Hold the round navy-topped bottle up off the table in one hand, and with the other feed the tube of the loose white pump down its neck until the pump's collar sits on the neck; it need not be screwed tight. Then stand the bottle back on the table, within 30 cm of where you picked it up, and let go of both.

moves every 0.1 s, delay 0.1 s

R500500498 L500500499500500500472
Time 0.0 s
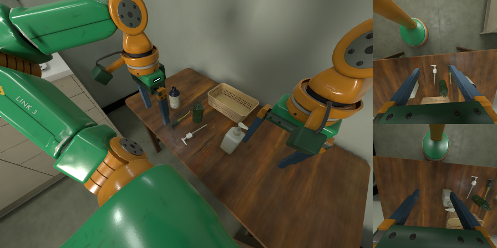C552 R553570286500600500430500571080e573519239 L485570316500600499430500571080e440519294

L500505503501500499500
L500512509502501498500
L505523516504502496500
L513534520506503494500
R500500499 L522542522507503493500
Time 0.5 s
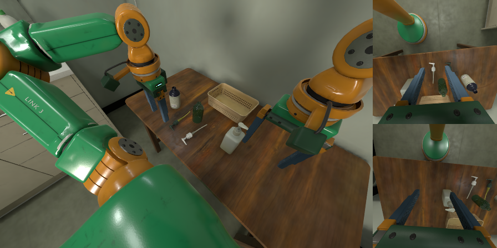C552 R553570286499600500430500571080e573519239 L486578321504600503431501573052e439523296

L529548522508504493500
L532551520508504493500
L532552519508503492500
L529549516507503493500
L525545512506502494500
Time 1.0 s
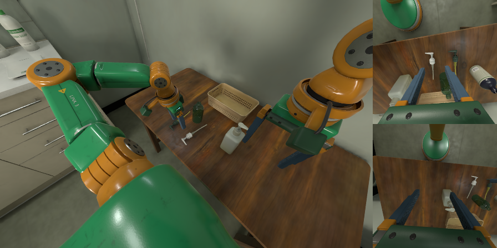C552 R553570286500600500430500571080e573519239 L501604332517598513436501577052e442536308

L519538508505501495500
L513530505
L507522503
L503515501
L501508500
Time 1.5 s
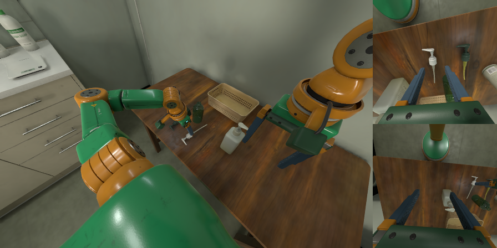C552 R553570286500600500430500571080e573519239 L509621336522596517438500579052e446556313

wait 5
L500499498
hold
hold
L500501498501501500500
L501506498
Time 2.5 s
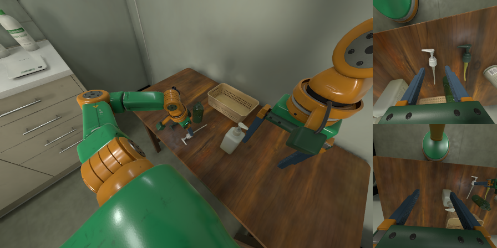C552 R553570286499600500430500571080e573519239 L509622336523596518438500579052e447558313

L502512498500501500497
L503519497
L503522498500501500493
L501520498
L500515498501500499497
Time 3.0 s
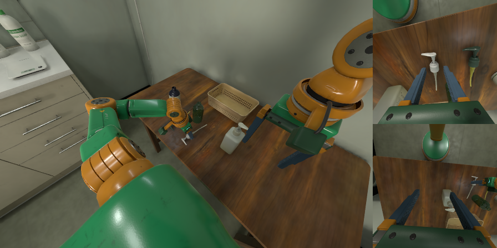C552 R553570286500600500430500571080e573519239 L511631335523596517440500580045e448563312

L499509499
L500505499
hold
hold
hold
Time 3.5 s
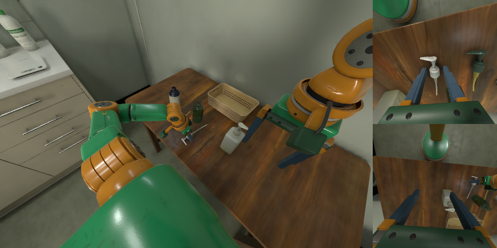C552 R553570286499600500430500571080e573519239 L511635335524595518440500580042e448566311

L500499499500500500460
L500500499500500500460
L500500499500500500463
hold
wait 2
R503499493500500500472 L502492490
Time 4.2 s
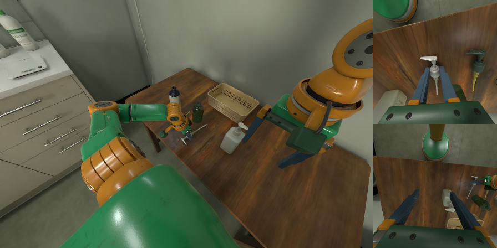C552 R553570286500600500430500571080e573519239 L511635335524595518440500580024e449566311

R507498486 L505485481
R512497477 L511480469500497501500
R515496472 L516479460500492501500
R516495470 L520481454499485500500
R515495471 L523485453499480500500
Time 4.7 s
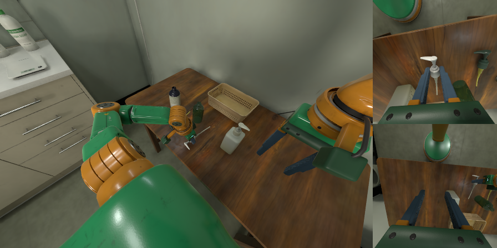C552 R558568278500600501430499571052e579518232 L515627324522595520435499576024e451569312

R513497476 L524490458499477500500e557539497
R510498481 L525494463500477500500e560520502
R507498486 L525500468500475499500e559498509
R505498490 L524506473500474499500e555486510
R502499494 L519513480499475499500e543488504
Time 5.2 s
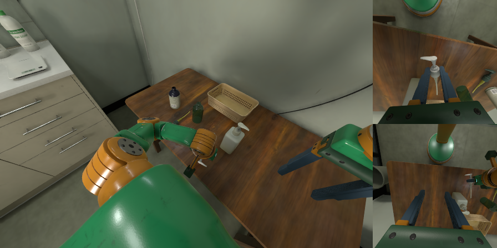C552 R564567267500600500430499571052e585518222 L527623304513595528410499544024e479583313

R500500497 L514519487499479499500e528494498
L509522493499486499500e514498498
L505522497499493499500e506498500
L502517499e501497502
L500510499500500499500e500496502
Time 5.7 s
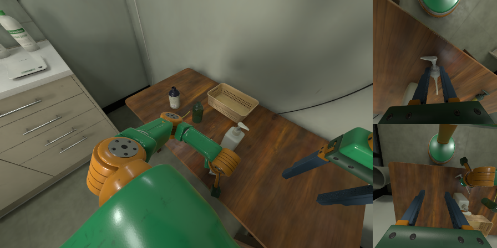C552 R564566266500600500430500571052e585518221 L534632298503595530401499514024e493579313

L499504499
hold
hold
hold
hold
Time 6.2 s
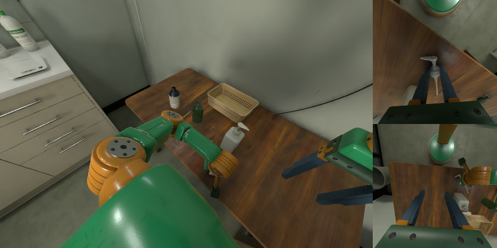C552 R564567266500600500430500571052e585518221 L534635298504595530401500513024e493578314

hold
hold
R499499499
hold
hold
L500500500500500500500
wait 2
L499500499
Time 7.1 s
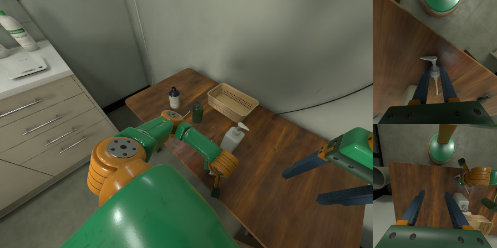C552 R564566266500600500430500571052e585518221 L534635298504595530401500513024e493578314

hold
L499500499500500500526
hold
hold
hold
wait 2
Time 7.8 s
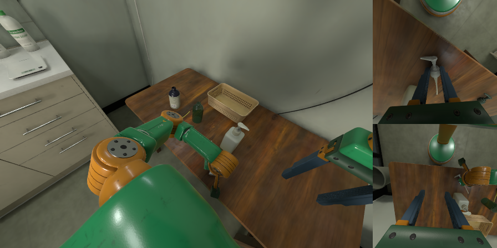C552 R564566266500600500430500571052e585518221 L534635298504595530401500513036e493578313

hold
hold
R499502500 L499495500
R499504502501499500500 L498486501e503488507
R498506505501498500500 L495475506e501475514
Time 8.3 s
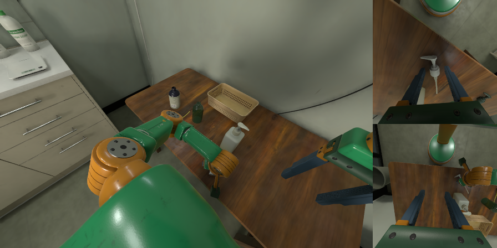C552 R564567266500600500429500571052e585518221 L534633298504595530401500513050e493578314

R496509508502497499500 L490466515500500500500e493464520
R495511510502496498500 L482462526500500500530e478455523
R494512511503495499500 L473464536e460456520
R493513512503495499500 L469470541501503504500
R492514511504495498500 L468478541502510510500
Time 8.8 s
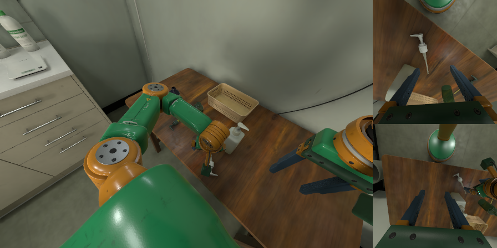C552 R562573271501600503425498566052e585520224 L525616311505595530401501514080e484559323

R492514510504495498500 L470484538504516515500
R492513510504494499500 L473488533505519518500
R493514510503494499500 L476491529506521519500
R493514509503494499500 L478492528506522520500
R492513508504494498500 L479493527506522520500
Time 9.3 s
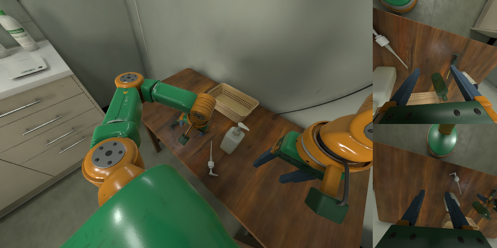C552 R558580277504600509418498558052e585523229 L511609329490592537414473544080e469552323

R491513508504494498500 L480494526506522520500
R491514508504494499500 L481495524506523520500
R491514508504494499500 L482495523506523520500
R491513508504494499500 L483495523506522520500
R490513508504494499500 L484496523506522520500
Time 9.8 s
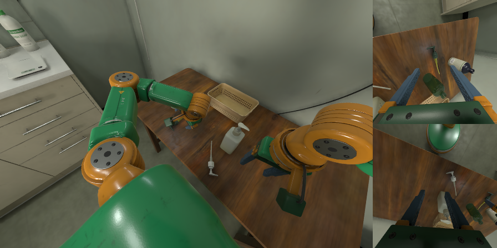C552 R554587282505599515413497549052e584526233 L502606342478583551449446567080e466551323

R491513508504494498500 L485496522506522520500
R491514507503494498500 L485497521506523520500
R490514507503494499500 L486497521506523519500
R490514507504494499500 L486497520506523519500
R491514507504494499500 L487498519506522520500
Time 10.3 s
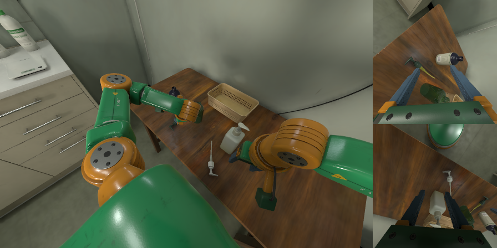C552 R548595287506597522407497538052e581529238 L494605355476568570505429571080e460551321

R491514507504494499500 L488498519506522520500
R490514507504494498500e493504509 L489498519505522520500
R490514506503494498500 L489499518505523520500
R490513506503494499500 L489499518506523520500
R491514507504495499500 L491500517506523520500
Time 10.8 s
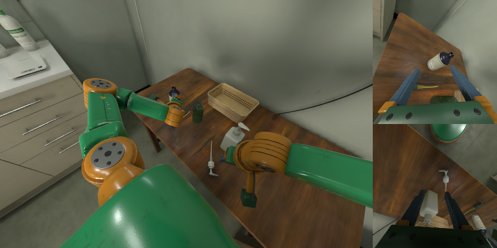C552 R543603291506596529404498527052e579532242 L488605365487554583556435551080e451552316

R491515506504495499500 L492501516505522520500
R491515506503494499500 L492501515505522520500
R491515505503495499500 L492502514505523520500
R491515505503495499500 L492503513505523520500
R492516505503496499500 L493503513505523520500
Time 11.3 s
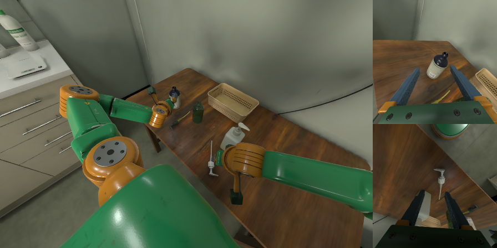C552 R538611295505594535402499518052e576537247 L485606374506544589589458515080e441551309

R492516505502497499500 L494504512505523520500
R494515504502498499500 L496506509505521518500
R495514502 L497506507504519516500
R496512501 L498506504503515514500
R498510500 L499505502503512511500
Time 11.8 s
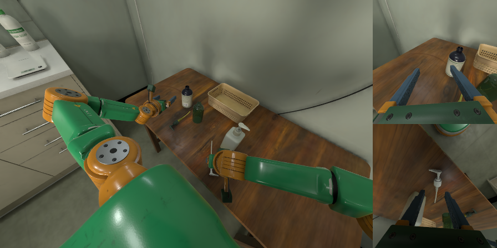C552 R535620298505593537401500514052e572542250 L482609379526542587597489477080e437550304

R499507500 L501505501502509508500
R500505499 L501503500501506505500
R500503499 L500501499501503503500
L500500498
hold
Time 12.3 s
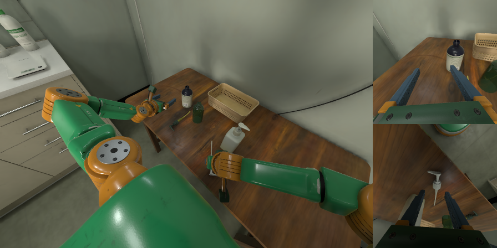C552 R535623298505593537401500514052e571545251 L482611380532543585594500465080e437550304

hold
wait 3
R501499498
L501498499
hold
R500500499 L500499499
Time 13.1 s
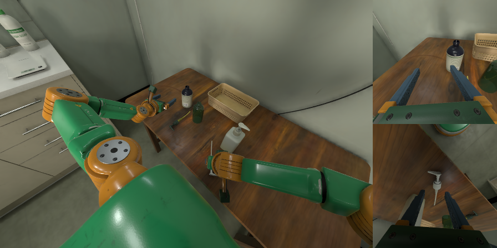C552 R535622298505593538401500514052e571545251 L483611380532543585594500465080e437550304

hold
L502500500
R499503499500499500500 L511502504500502500500
R498506499500499500497 L520504509500505499500
R497510500500499500500 L530506513500510499500
R497512500500499500500 L536506516501514499500
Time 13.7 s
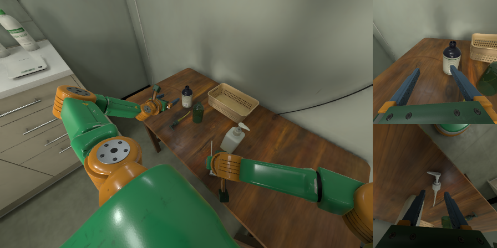C552 R534624299505593538401500513049e571546252 L488613384536543583592499460080e440551307

R498512499500498500500 L536506515501517499500
R498512498499498500497 L532506513501518500500
R499513499 L529508511500518500500e529511517
R499512499 L528509511500517500500
R500510499 L525510511499511500500
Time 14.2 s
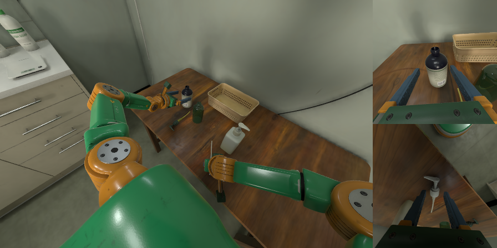C552 R533631299504593537401500511046e569550252 L505617392560541568575500434080e452556316

R500508498500500500496 L519510511
R500505498 L513506508
L507503504
R500501498 L502501501
hold
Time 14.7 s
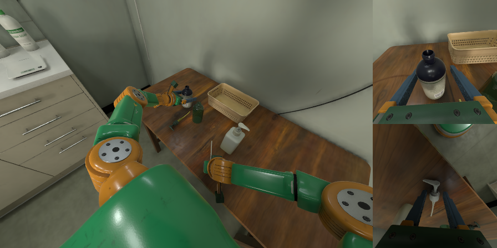C552 R533634299504593537401500511042e568553253 L512621397564542564571499430080e466562320

hold
R500500499500500500460 L500499498500500500460
R500499499501500500460 L500499498500500500460
R500499498501500500463 L501499497500500500460
R500500498500500500500 L500499497500500500490
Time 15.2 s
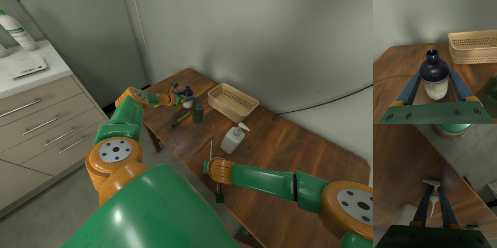C552 R533635299504593537401500511024e568553253 L512621398564542564571499430063e467562321

L500499498500500500490
L500499498500500500490
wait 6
L500499497
hold
L500499497
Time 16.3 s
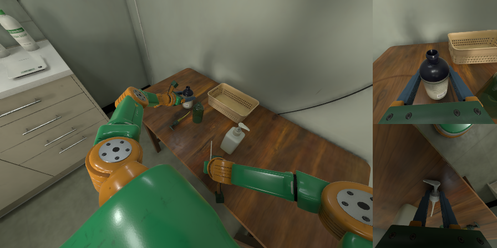C552 R533635299504593537401500511024e568553253 L513621398564542564571499430062e466562321

hold
hold
R497489497500500501500 L495492496
R494478496500502502500e505492498 L489484494
R490467496499507507500 L480476489501500500500
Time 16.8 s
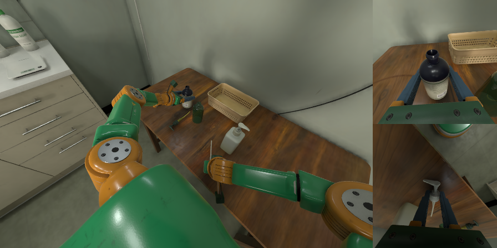C552 R532632298503593537401499511024e568552252 L511619397564542564571499430062e465561320

R487460497497512513500 L474473483
R486456500496516517500 L472473473500501500500
R486455503496519519500 L472476464
R486456505495520521500 L475481456
R486459507495520522500e503496497 L481486451501501500500e465493461
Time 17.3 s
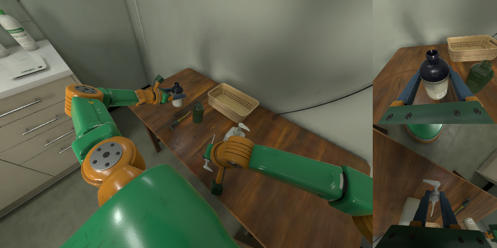C552 R526610298488594531410476537024e574544249 L498606384563543565572500430062e443552310

R487461509496521522500e505496496 L491491448501506500500e474489467
R488463510496521522500e504494496 L499494445500512500500
R489464512496521522500e503496497 L507497445500518500500
R489465513496521522500 L513499446500522500500
R489466513496521522500 L518501448500524499500
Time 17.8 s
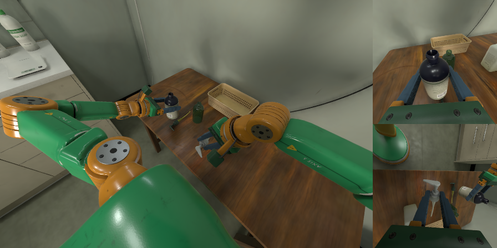C552 R519590304463587531445452569024e576541248 L495602357574541553558501419062e430546293

R489468513496521522500 L522502451500524499500e507486510
R490469514495521522500 L525502457500522499500e509489514
R491469515495521522500 L525502463499518500500e508495513
R491470515496521522500 L523502472499511500500e505501509
R491471515496521522500 L519502481
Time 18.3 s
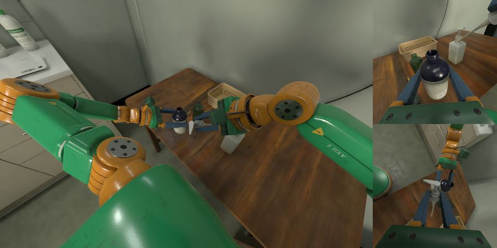C552 R514573312445573541495449586024e577541247 L507603336588541524527500404062e432539295

R492472515496521522500 L514502488
R492473516496521521500 L509502493
R493475517496521521500 L505501496
R493477517496520522500
R494478517496520522500 L500500499
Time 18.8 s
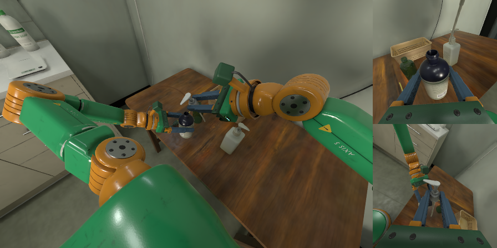C552 R510560321439555557546465582024e577539247 L512604332589541522525500403062e433541297

R494480516496521521500
R495484514497519519500
R495488512498516517500
R496492510498513514500
R497496507498510510500
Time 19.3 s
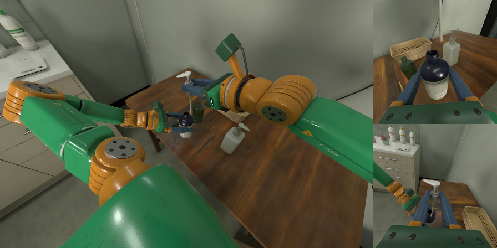C552 R507551330444539573578493563024e575536247 L512604332589541522525499403062e433541297

R497500506499506506500
R498502504
R499502501500501501500
hold
R500500498
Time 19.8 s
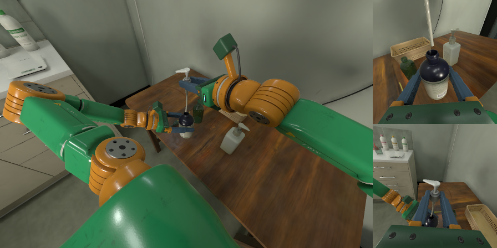C552 R506551332447536577583500557024e572536249 L512604332589541522525499403062e433541297

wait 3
L500500499
L500500500
hold
hold
L500500498
hold
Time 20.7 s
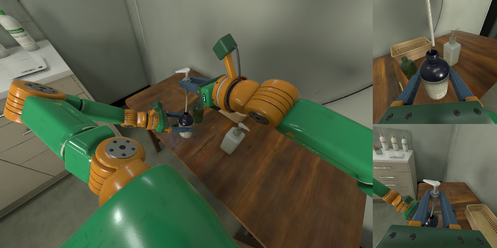C552 R506551332447536577583500556024e572536249 L512604332589541522525499403062e433541297

R500501499
R501505501
R501508502
R500510500
R499513498
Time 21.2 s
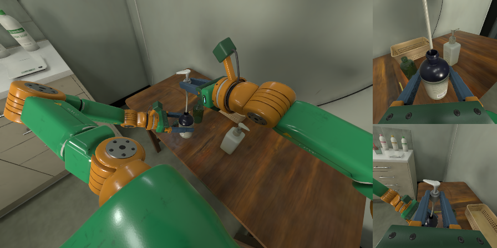C552 R506553333447536577582500557024e572538249 L512604332589541522525499403062e433541297

R499517497
R499521497
R498524497
R498527497
R498528497499500499500e499517502
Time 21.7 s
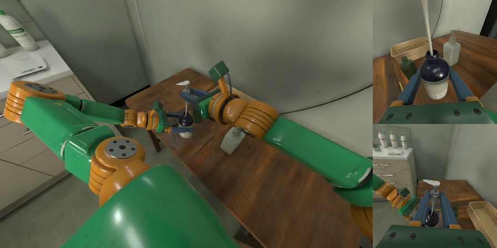C552 R506562333447536577583500556024e573545250 L512604332589541522525499403062e433541297

R499526497e498514501
R500522498e498512501
R500516498
R499511498
R500506498
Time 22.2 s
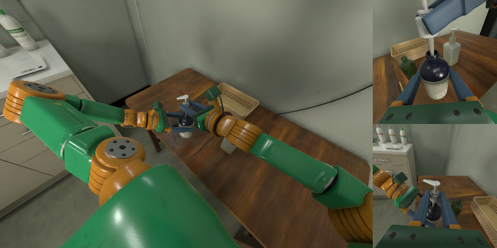C552 R505575333447537577583500556024e573552250 L512604332589541522525499403062e433541297

R500502498
hold
hold
R500501498
R501503499500500501500
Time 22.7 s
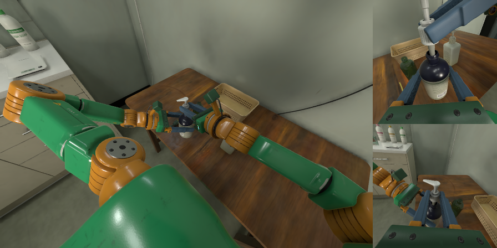C552 R505577333448537577583500556024e573554250 L512604332589541522525499403062e433541297

R501504499
R501505499
R500505498499500500500
R500505498
R500505498
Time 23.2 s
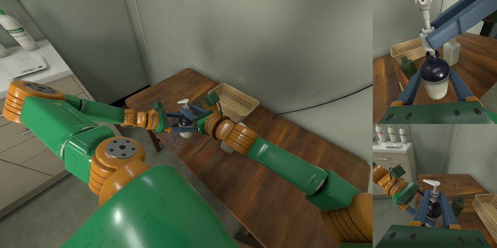C552 R505579333447537576583502556024e573555250 L512604332589541522525499403062e433541297

R500506498
R500506498
R499505498
R499505498
R500504499
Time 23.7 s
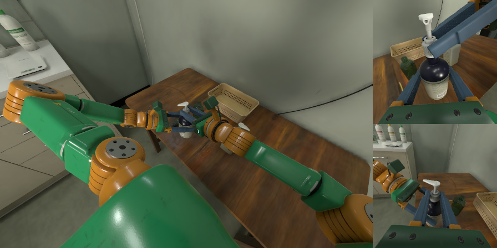C552 R505583333447537576583502556024e572558250 L512604332589541522525499403062e433541297

hold
R500502499
L500498499501500499500
R499502498
R500502497 L500498498
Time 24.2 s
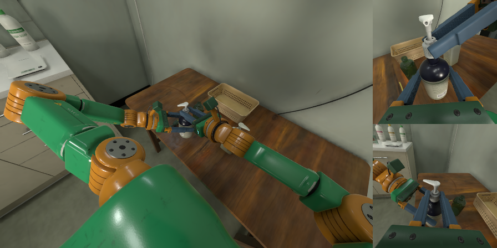C552 R505583333447537576583501556024e572558250 L512604332589540522525500403062e433541297

R501502497
hold
R501501499
R500502499
R499504499
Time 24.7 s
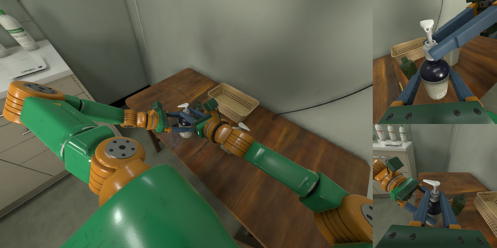C552 R505584333447537576583502556024e572559250 L512604332589540523525500403062e433541297

R499504498
R499504498
R500504498
hold
R500499498500500500500 L500499499
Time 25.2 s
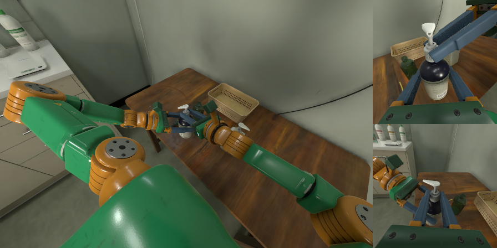C552 R505585333447537577583501556024e572561249 L512604332589540523525500403062e433541297

hold
R499500498
hold
L500500498
hold
hold
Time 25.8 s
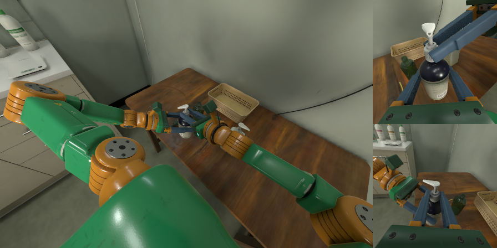C552 R505585333447537577583501556024e572561249 L512604332589540523525500403062e433541297

R500501499499500501500
R500502499
R500502498
R500503498
hold
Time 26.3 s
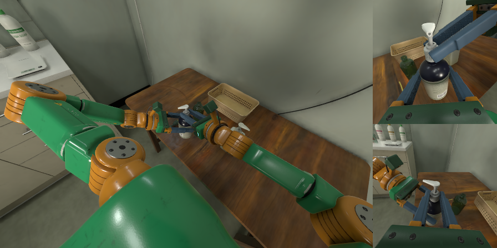C552 R505586333447537576583502556024e572561249 L512604332589541522525499403062e433542297

hold
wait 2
R499504498
R499505498
R499506498
R500506498
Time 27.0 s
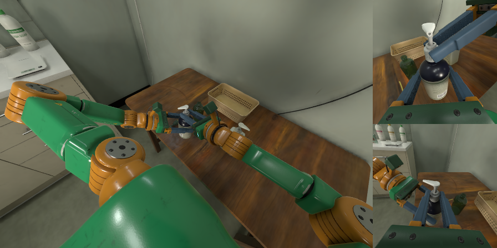C552 R505586333447536577583502556024e572561249 L512605332588541523525500403062e433542297

hold
hold
R500500498500500500500 L500500498500500500500
hold
L499500499
R499500499
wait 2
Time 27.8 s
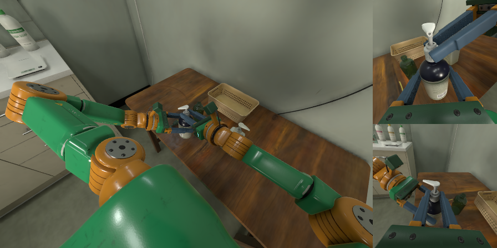C552 R505586333447536577583502556024e572562249 L512605332588541523525500403062e433542297

R500500498499500500500
R500501498
hold
R499502498
hold
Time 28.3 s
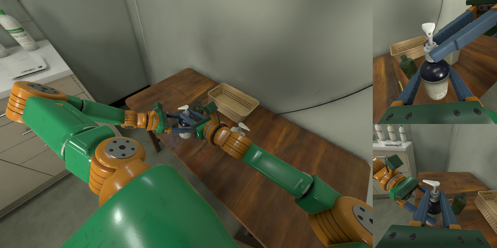C552 R505586333447536577583502556024e572562249 L512605332588541522525500403062e433542298

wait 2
R500502498
R499502498
R499502499
R500502498
hold
R500502497
hold
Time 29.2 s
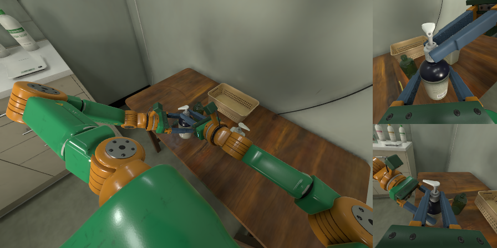C552 R505586333447536577583502556024e572562249 L512605332588541523525500403062e433542298

hold
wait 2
R500502499
R500502498
R499502497
R498502497
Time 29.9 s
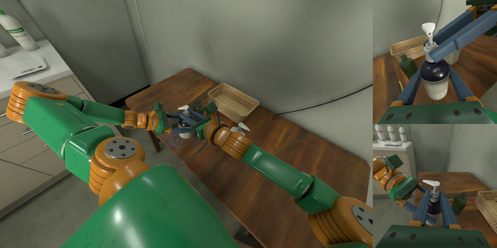C552 R505586333447536577583502556024e572562249 L512605332588541523525500403062e433542298

hold
R498503498
R498503499
R498502499
R499502499 L501498498
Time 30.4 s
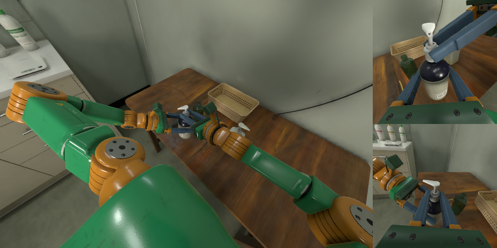C552 R505586333447536577583502556024e571562249 L512605332588541523525500403062e433542298

R500502498
hold
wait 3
R500502499
R500502500
R501502500
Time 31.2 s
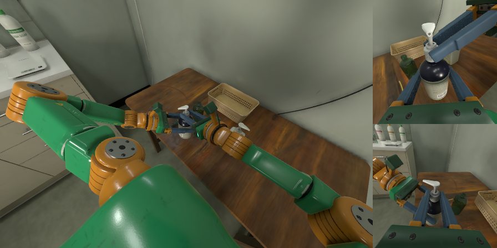C552 R505586333447536577583502556024e572562249 L512605332588541523525500403062e433542298

R501502499
R501502498
R502502498
R501502498
R501502497
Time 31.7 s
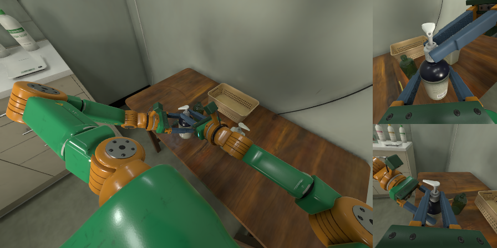C552 R506586333447536576582502557024e572562249 L512605332588541523525500403062e433542298

hold
R500503497
R500503496
R500502496
R500502498
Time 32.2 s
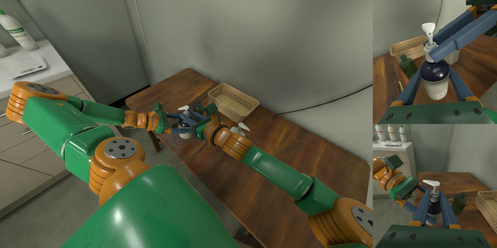C552 R505586333447536577583502556024e572563249 L512605332588541522524500403062e433542297

R500503499499501499500
hold
hold
R500502498
hold
R499502497
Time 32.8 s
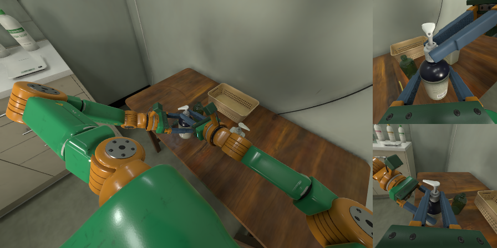C552 R505586333448536577583502556024e572563249 L512605332588541523525500403062e433542298

R498502496
R498502497
R497503498499500500500
hold
R498502499
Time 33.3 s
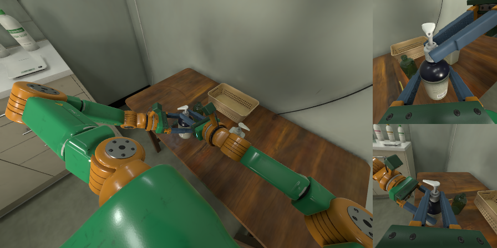C552 R505586333448536578584501555024e571564249 L512605332589541523525500403062e433542297

hold
R497502499
R497502500
R499502500
R499502500
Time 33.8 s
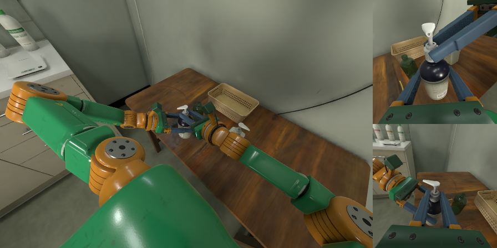C552 R505586334448537577583501555024e571563249 L511605332588541523525500403062e433542297

R499502501
R500501501
R501502501
R501502500
R501502500
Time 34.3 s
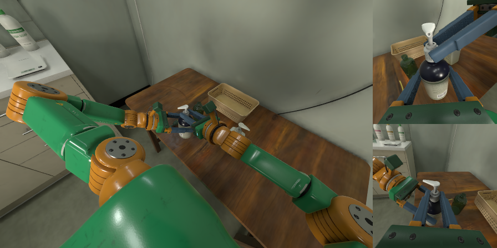C552 R505586334448537577583502556024e571562249 L512605333588541523525499403062e433542298

R502502501
R503502501
R503502500
R502502499
R503502499
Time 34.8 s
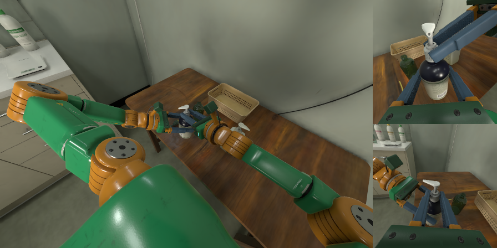C552 R506586334447537577583502556024e572562249 L512605333588542523525499403062e433542298

R503502499
R503503498
hold
R503502497
R502502499
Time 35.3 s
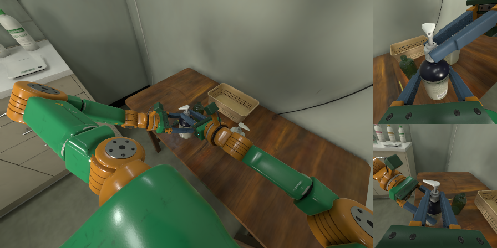C552 R506586333447536577583502556024e572563249 L512605332588542523525500403062e433542298

R501503499499500499500
R501503499
hold
R501502499499499499500
R501502498
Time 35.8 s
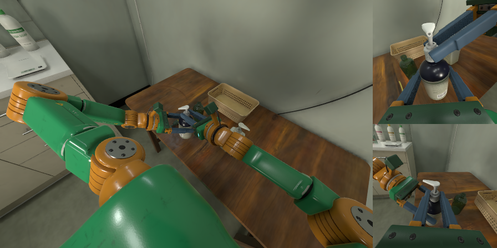C552 R506586333447536577583502556024e572563249 L512605332588541523525500403062e433542298

R501502496
R501503495
hold
R500503496
R499502496
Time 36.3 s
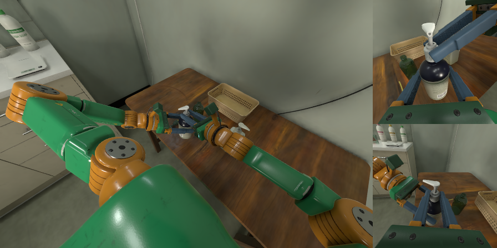C552 R506586333446536576582502557024e572563249 L512605332588541522524500403062e433542298

R499503495
R498503495
R498503496
R497502496
hold
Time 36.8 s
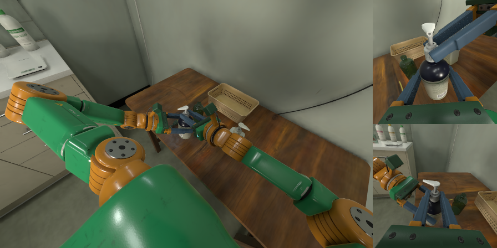C552 R505586333447536577583501556024e572563249 L512605332589541523524501403062e433542297

R497503497
R496503497
R496502497
R497502498
R497502498
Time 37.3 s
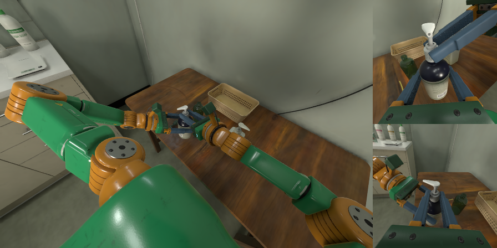C552 R505586333447536577583501556024e571563249 L511605332589541523525500403062e433542297

R497502499
hold
R497502499
R498502500
R499502500
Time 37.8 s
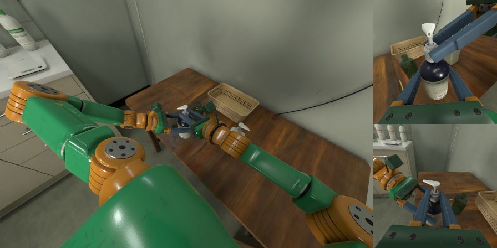C552 R505586334447537576583501556024e571562249 L511605332588541523525499403062e433542297

R499502500
R500502500
R501502501
hold
R501502500
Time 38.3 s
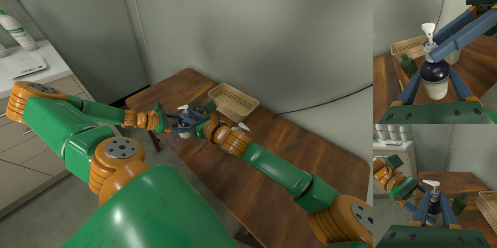C552 R505586334446537576582502557024e571561250 L512605333588541523525499403062e433542298

R502502499
R502501500
R500502500
R499502499
R499502498500499500500
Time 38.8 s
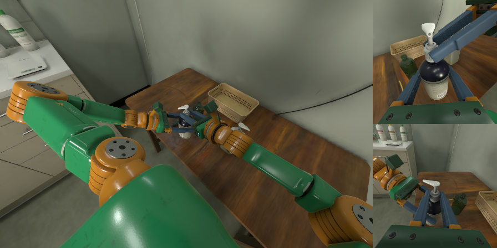C552 R505586334446537576582502557024e571561249 L512605332588542523525499403062e433542298

hold
hold
R501502499
R502502498
hold
R501502497
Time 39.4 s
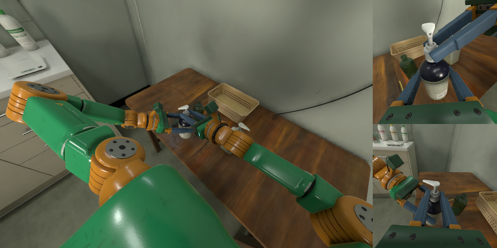C552 R505586333445536575581502558024e572561249 L512605332588542523525500403062e433542298

hold
R500503497
R500502497
R500502497
R500502498
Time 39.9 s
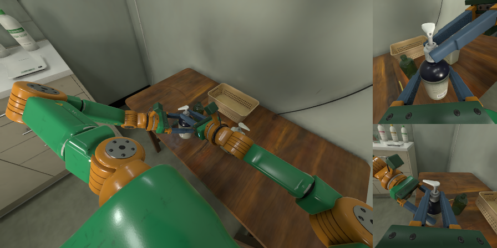C552 R505586333445536576581502558024e572562249 L512605332588541523525500403062e433542297

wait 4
R500503498
R499502498
R500502498499502500500
hold
R501503499
R501502499499501500500
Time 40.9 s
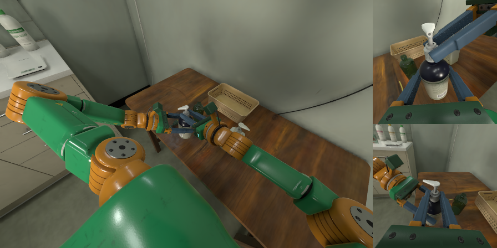C552 R505586333447536576582502557024e572563249 L512605332588541523525500403062e433542298

hold
hold
R499503498
R499502498500498500500
R499502498500496500500
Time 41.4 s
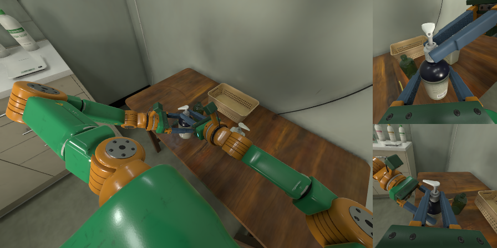C552 R505587333447536577583502556024e572563249 L512605332588541523525500403062e433542298

hold
R500502498499499500500
R500502498499499500500
hold
R499502498
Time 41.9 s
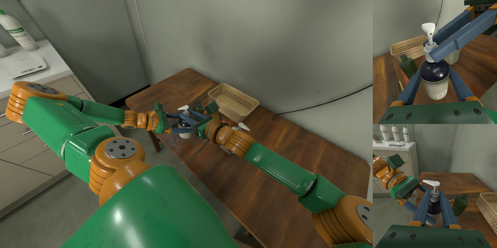C552 R505586333444536574580502560024e572560249 L512605332588541523525500403062e433542297

hold
R499502498499501500500
R499502498499503500500
R500503498500503500500
R499503498500500500500
R499502498499497500500
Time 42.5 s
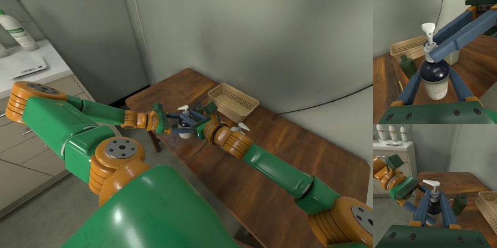C552 R505586333446536576582502557024e572562249 L512605332588541522525500403062e433542298

R500502497499497500500
hold
hold
hold
R499502498
hold
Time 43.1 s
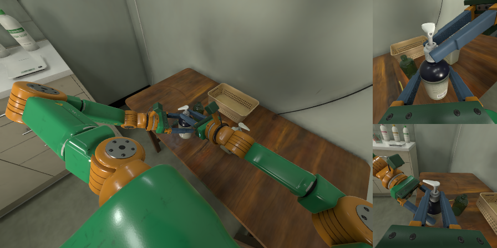C552 R505586333444536575580502560024e572560249 L512605332588541523525500403062e433542297

R500502497499501500500
R500503497499503500500
R500503497499503500500
R499502497
R498502497499498500500
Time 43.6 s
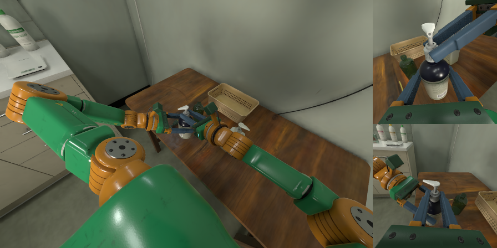C552 R505586333446536576582502557024e572563249 L512605332588541522525500403062e433542298

R499502497499496500500
R499502498499498500500
R498502498499502500500
R498503498499503500500
R499502498
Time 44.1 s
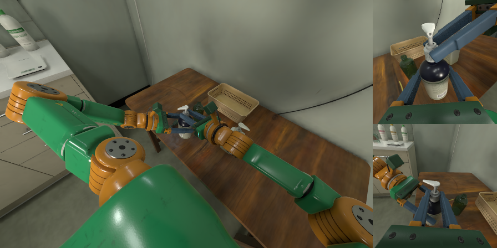C552 R505586333446536576582501557024e572562249 L512605332588541523525500403062e433542297

R499502498
R498502498499498500500
R499502498499496500500
R499502499
R500502499
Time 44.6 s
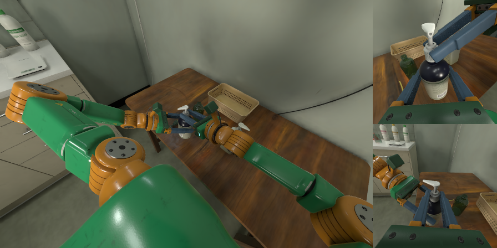C552 R505586333444536574580502560024e572561249 L512605332588541523525500403062e433542297

hold
hold
R499510498500502499500 L500506498501500499500
R498518498 L500514498
R497526498500501499500 L499522499501500498500
R497530498500500498500 L499526499501500498500
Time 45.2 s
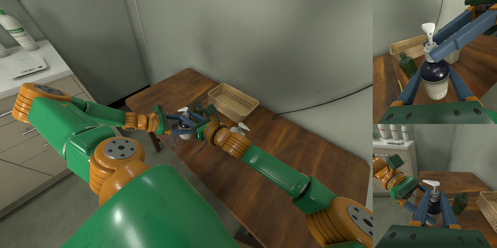C552 R505590333445537575581501558024e571564249 L512608332589540523525500403062e434544299

R498528498 L500525499
R499522497 L500520498
R499515497 L500513498
R499509497 L500507498
R498505497
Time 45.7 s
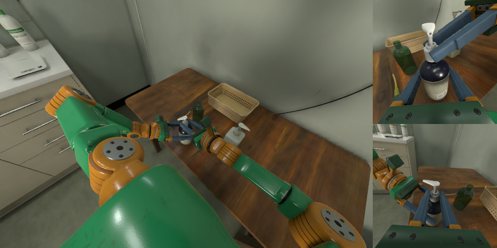C552 R504601333446537576581499558024e568572247 L511620332590538523524500403062e439551306

hold
hold
hold
R500500499500500500500 L500500500500500500500
hold
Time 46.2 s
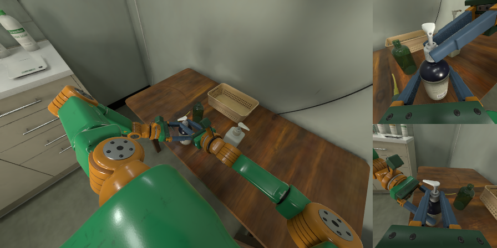C552 R504601334446536576581499558024e568572248 L511620332590538523524500403062e439551307

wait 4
L500500499
hold
hold
R500500499500500500522 L500500499500500500518
hold
hold
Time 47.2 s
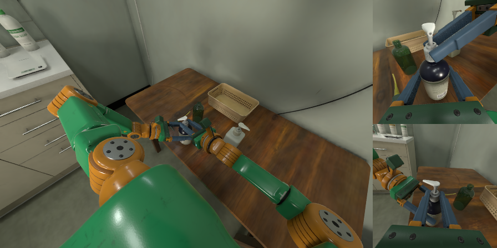C552 R504601333446536576581498558027e568572247 L511620332590538523524500403062e439551307

R500499498
R500499497 L499499498
R504498492499500500500 L492497496
R508496485 L482493493
R513488477 L469484490500500501500
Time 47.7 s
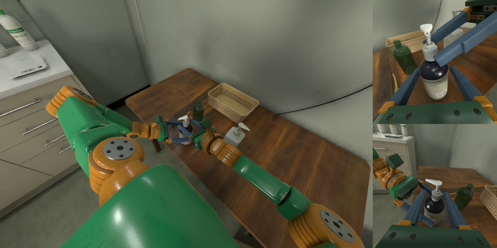C552 R505601332446537576581499558046e569572246 L510620332590538523524500403080e439550306

R517479471 L461476487e485473477
R517475472 L462472488e489471478
R514476478 L470473490
R509481486 L480478494
R505486491 L487484496
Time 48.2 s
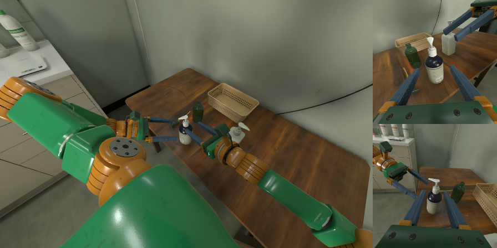C552 R513591321447537576582499558046e581570238 L493608327589539523525501403080e432538295

R503492495 L494490498
hold
R500499499
hold
hold
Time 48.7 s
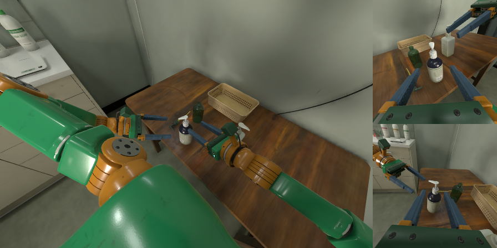C552 R515587318446537576581499558046e583568236 L489603326589538523525500403080e432534292

hold
hold
hold
hold
hold
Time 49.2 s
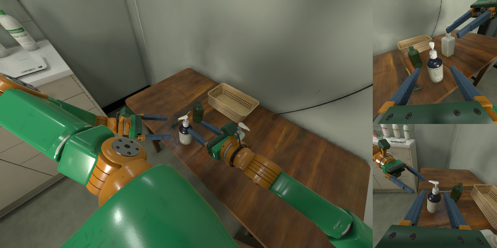C552 R515587318446537576581499558046e583568236 L489603326589538523525500403080e432534292

done
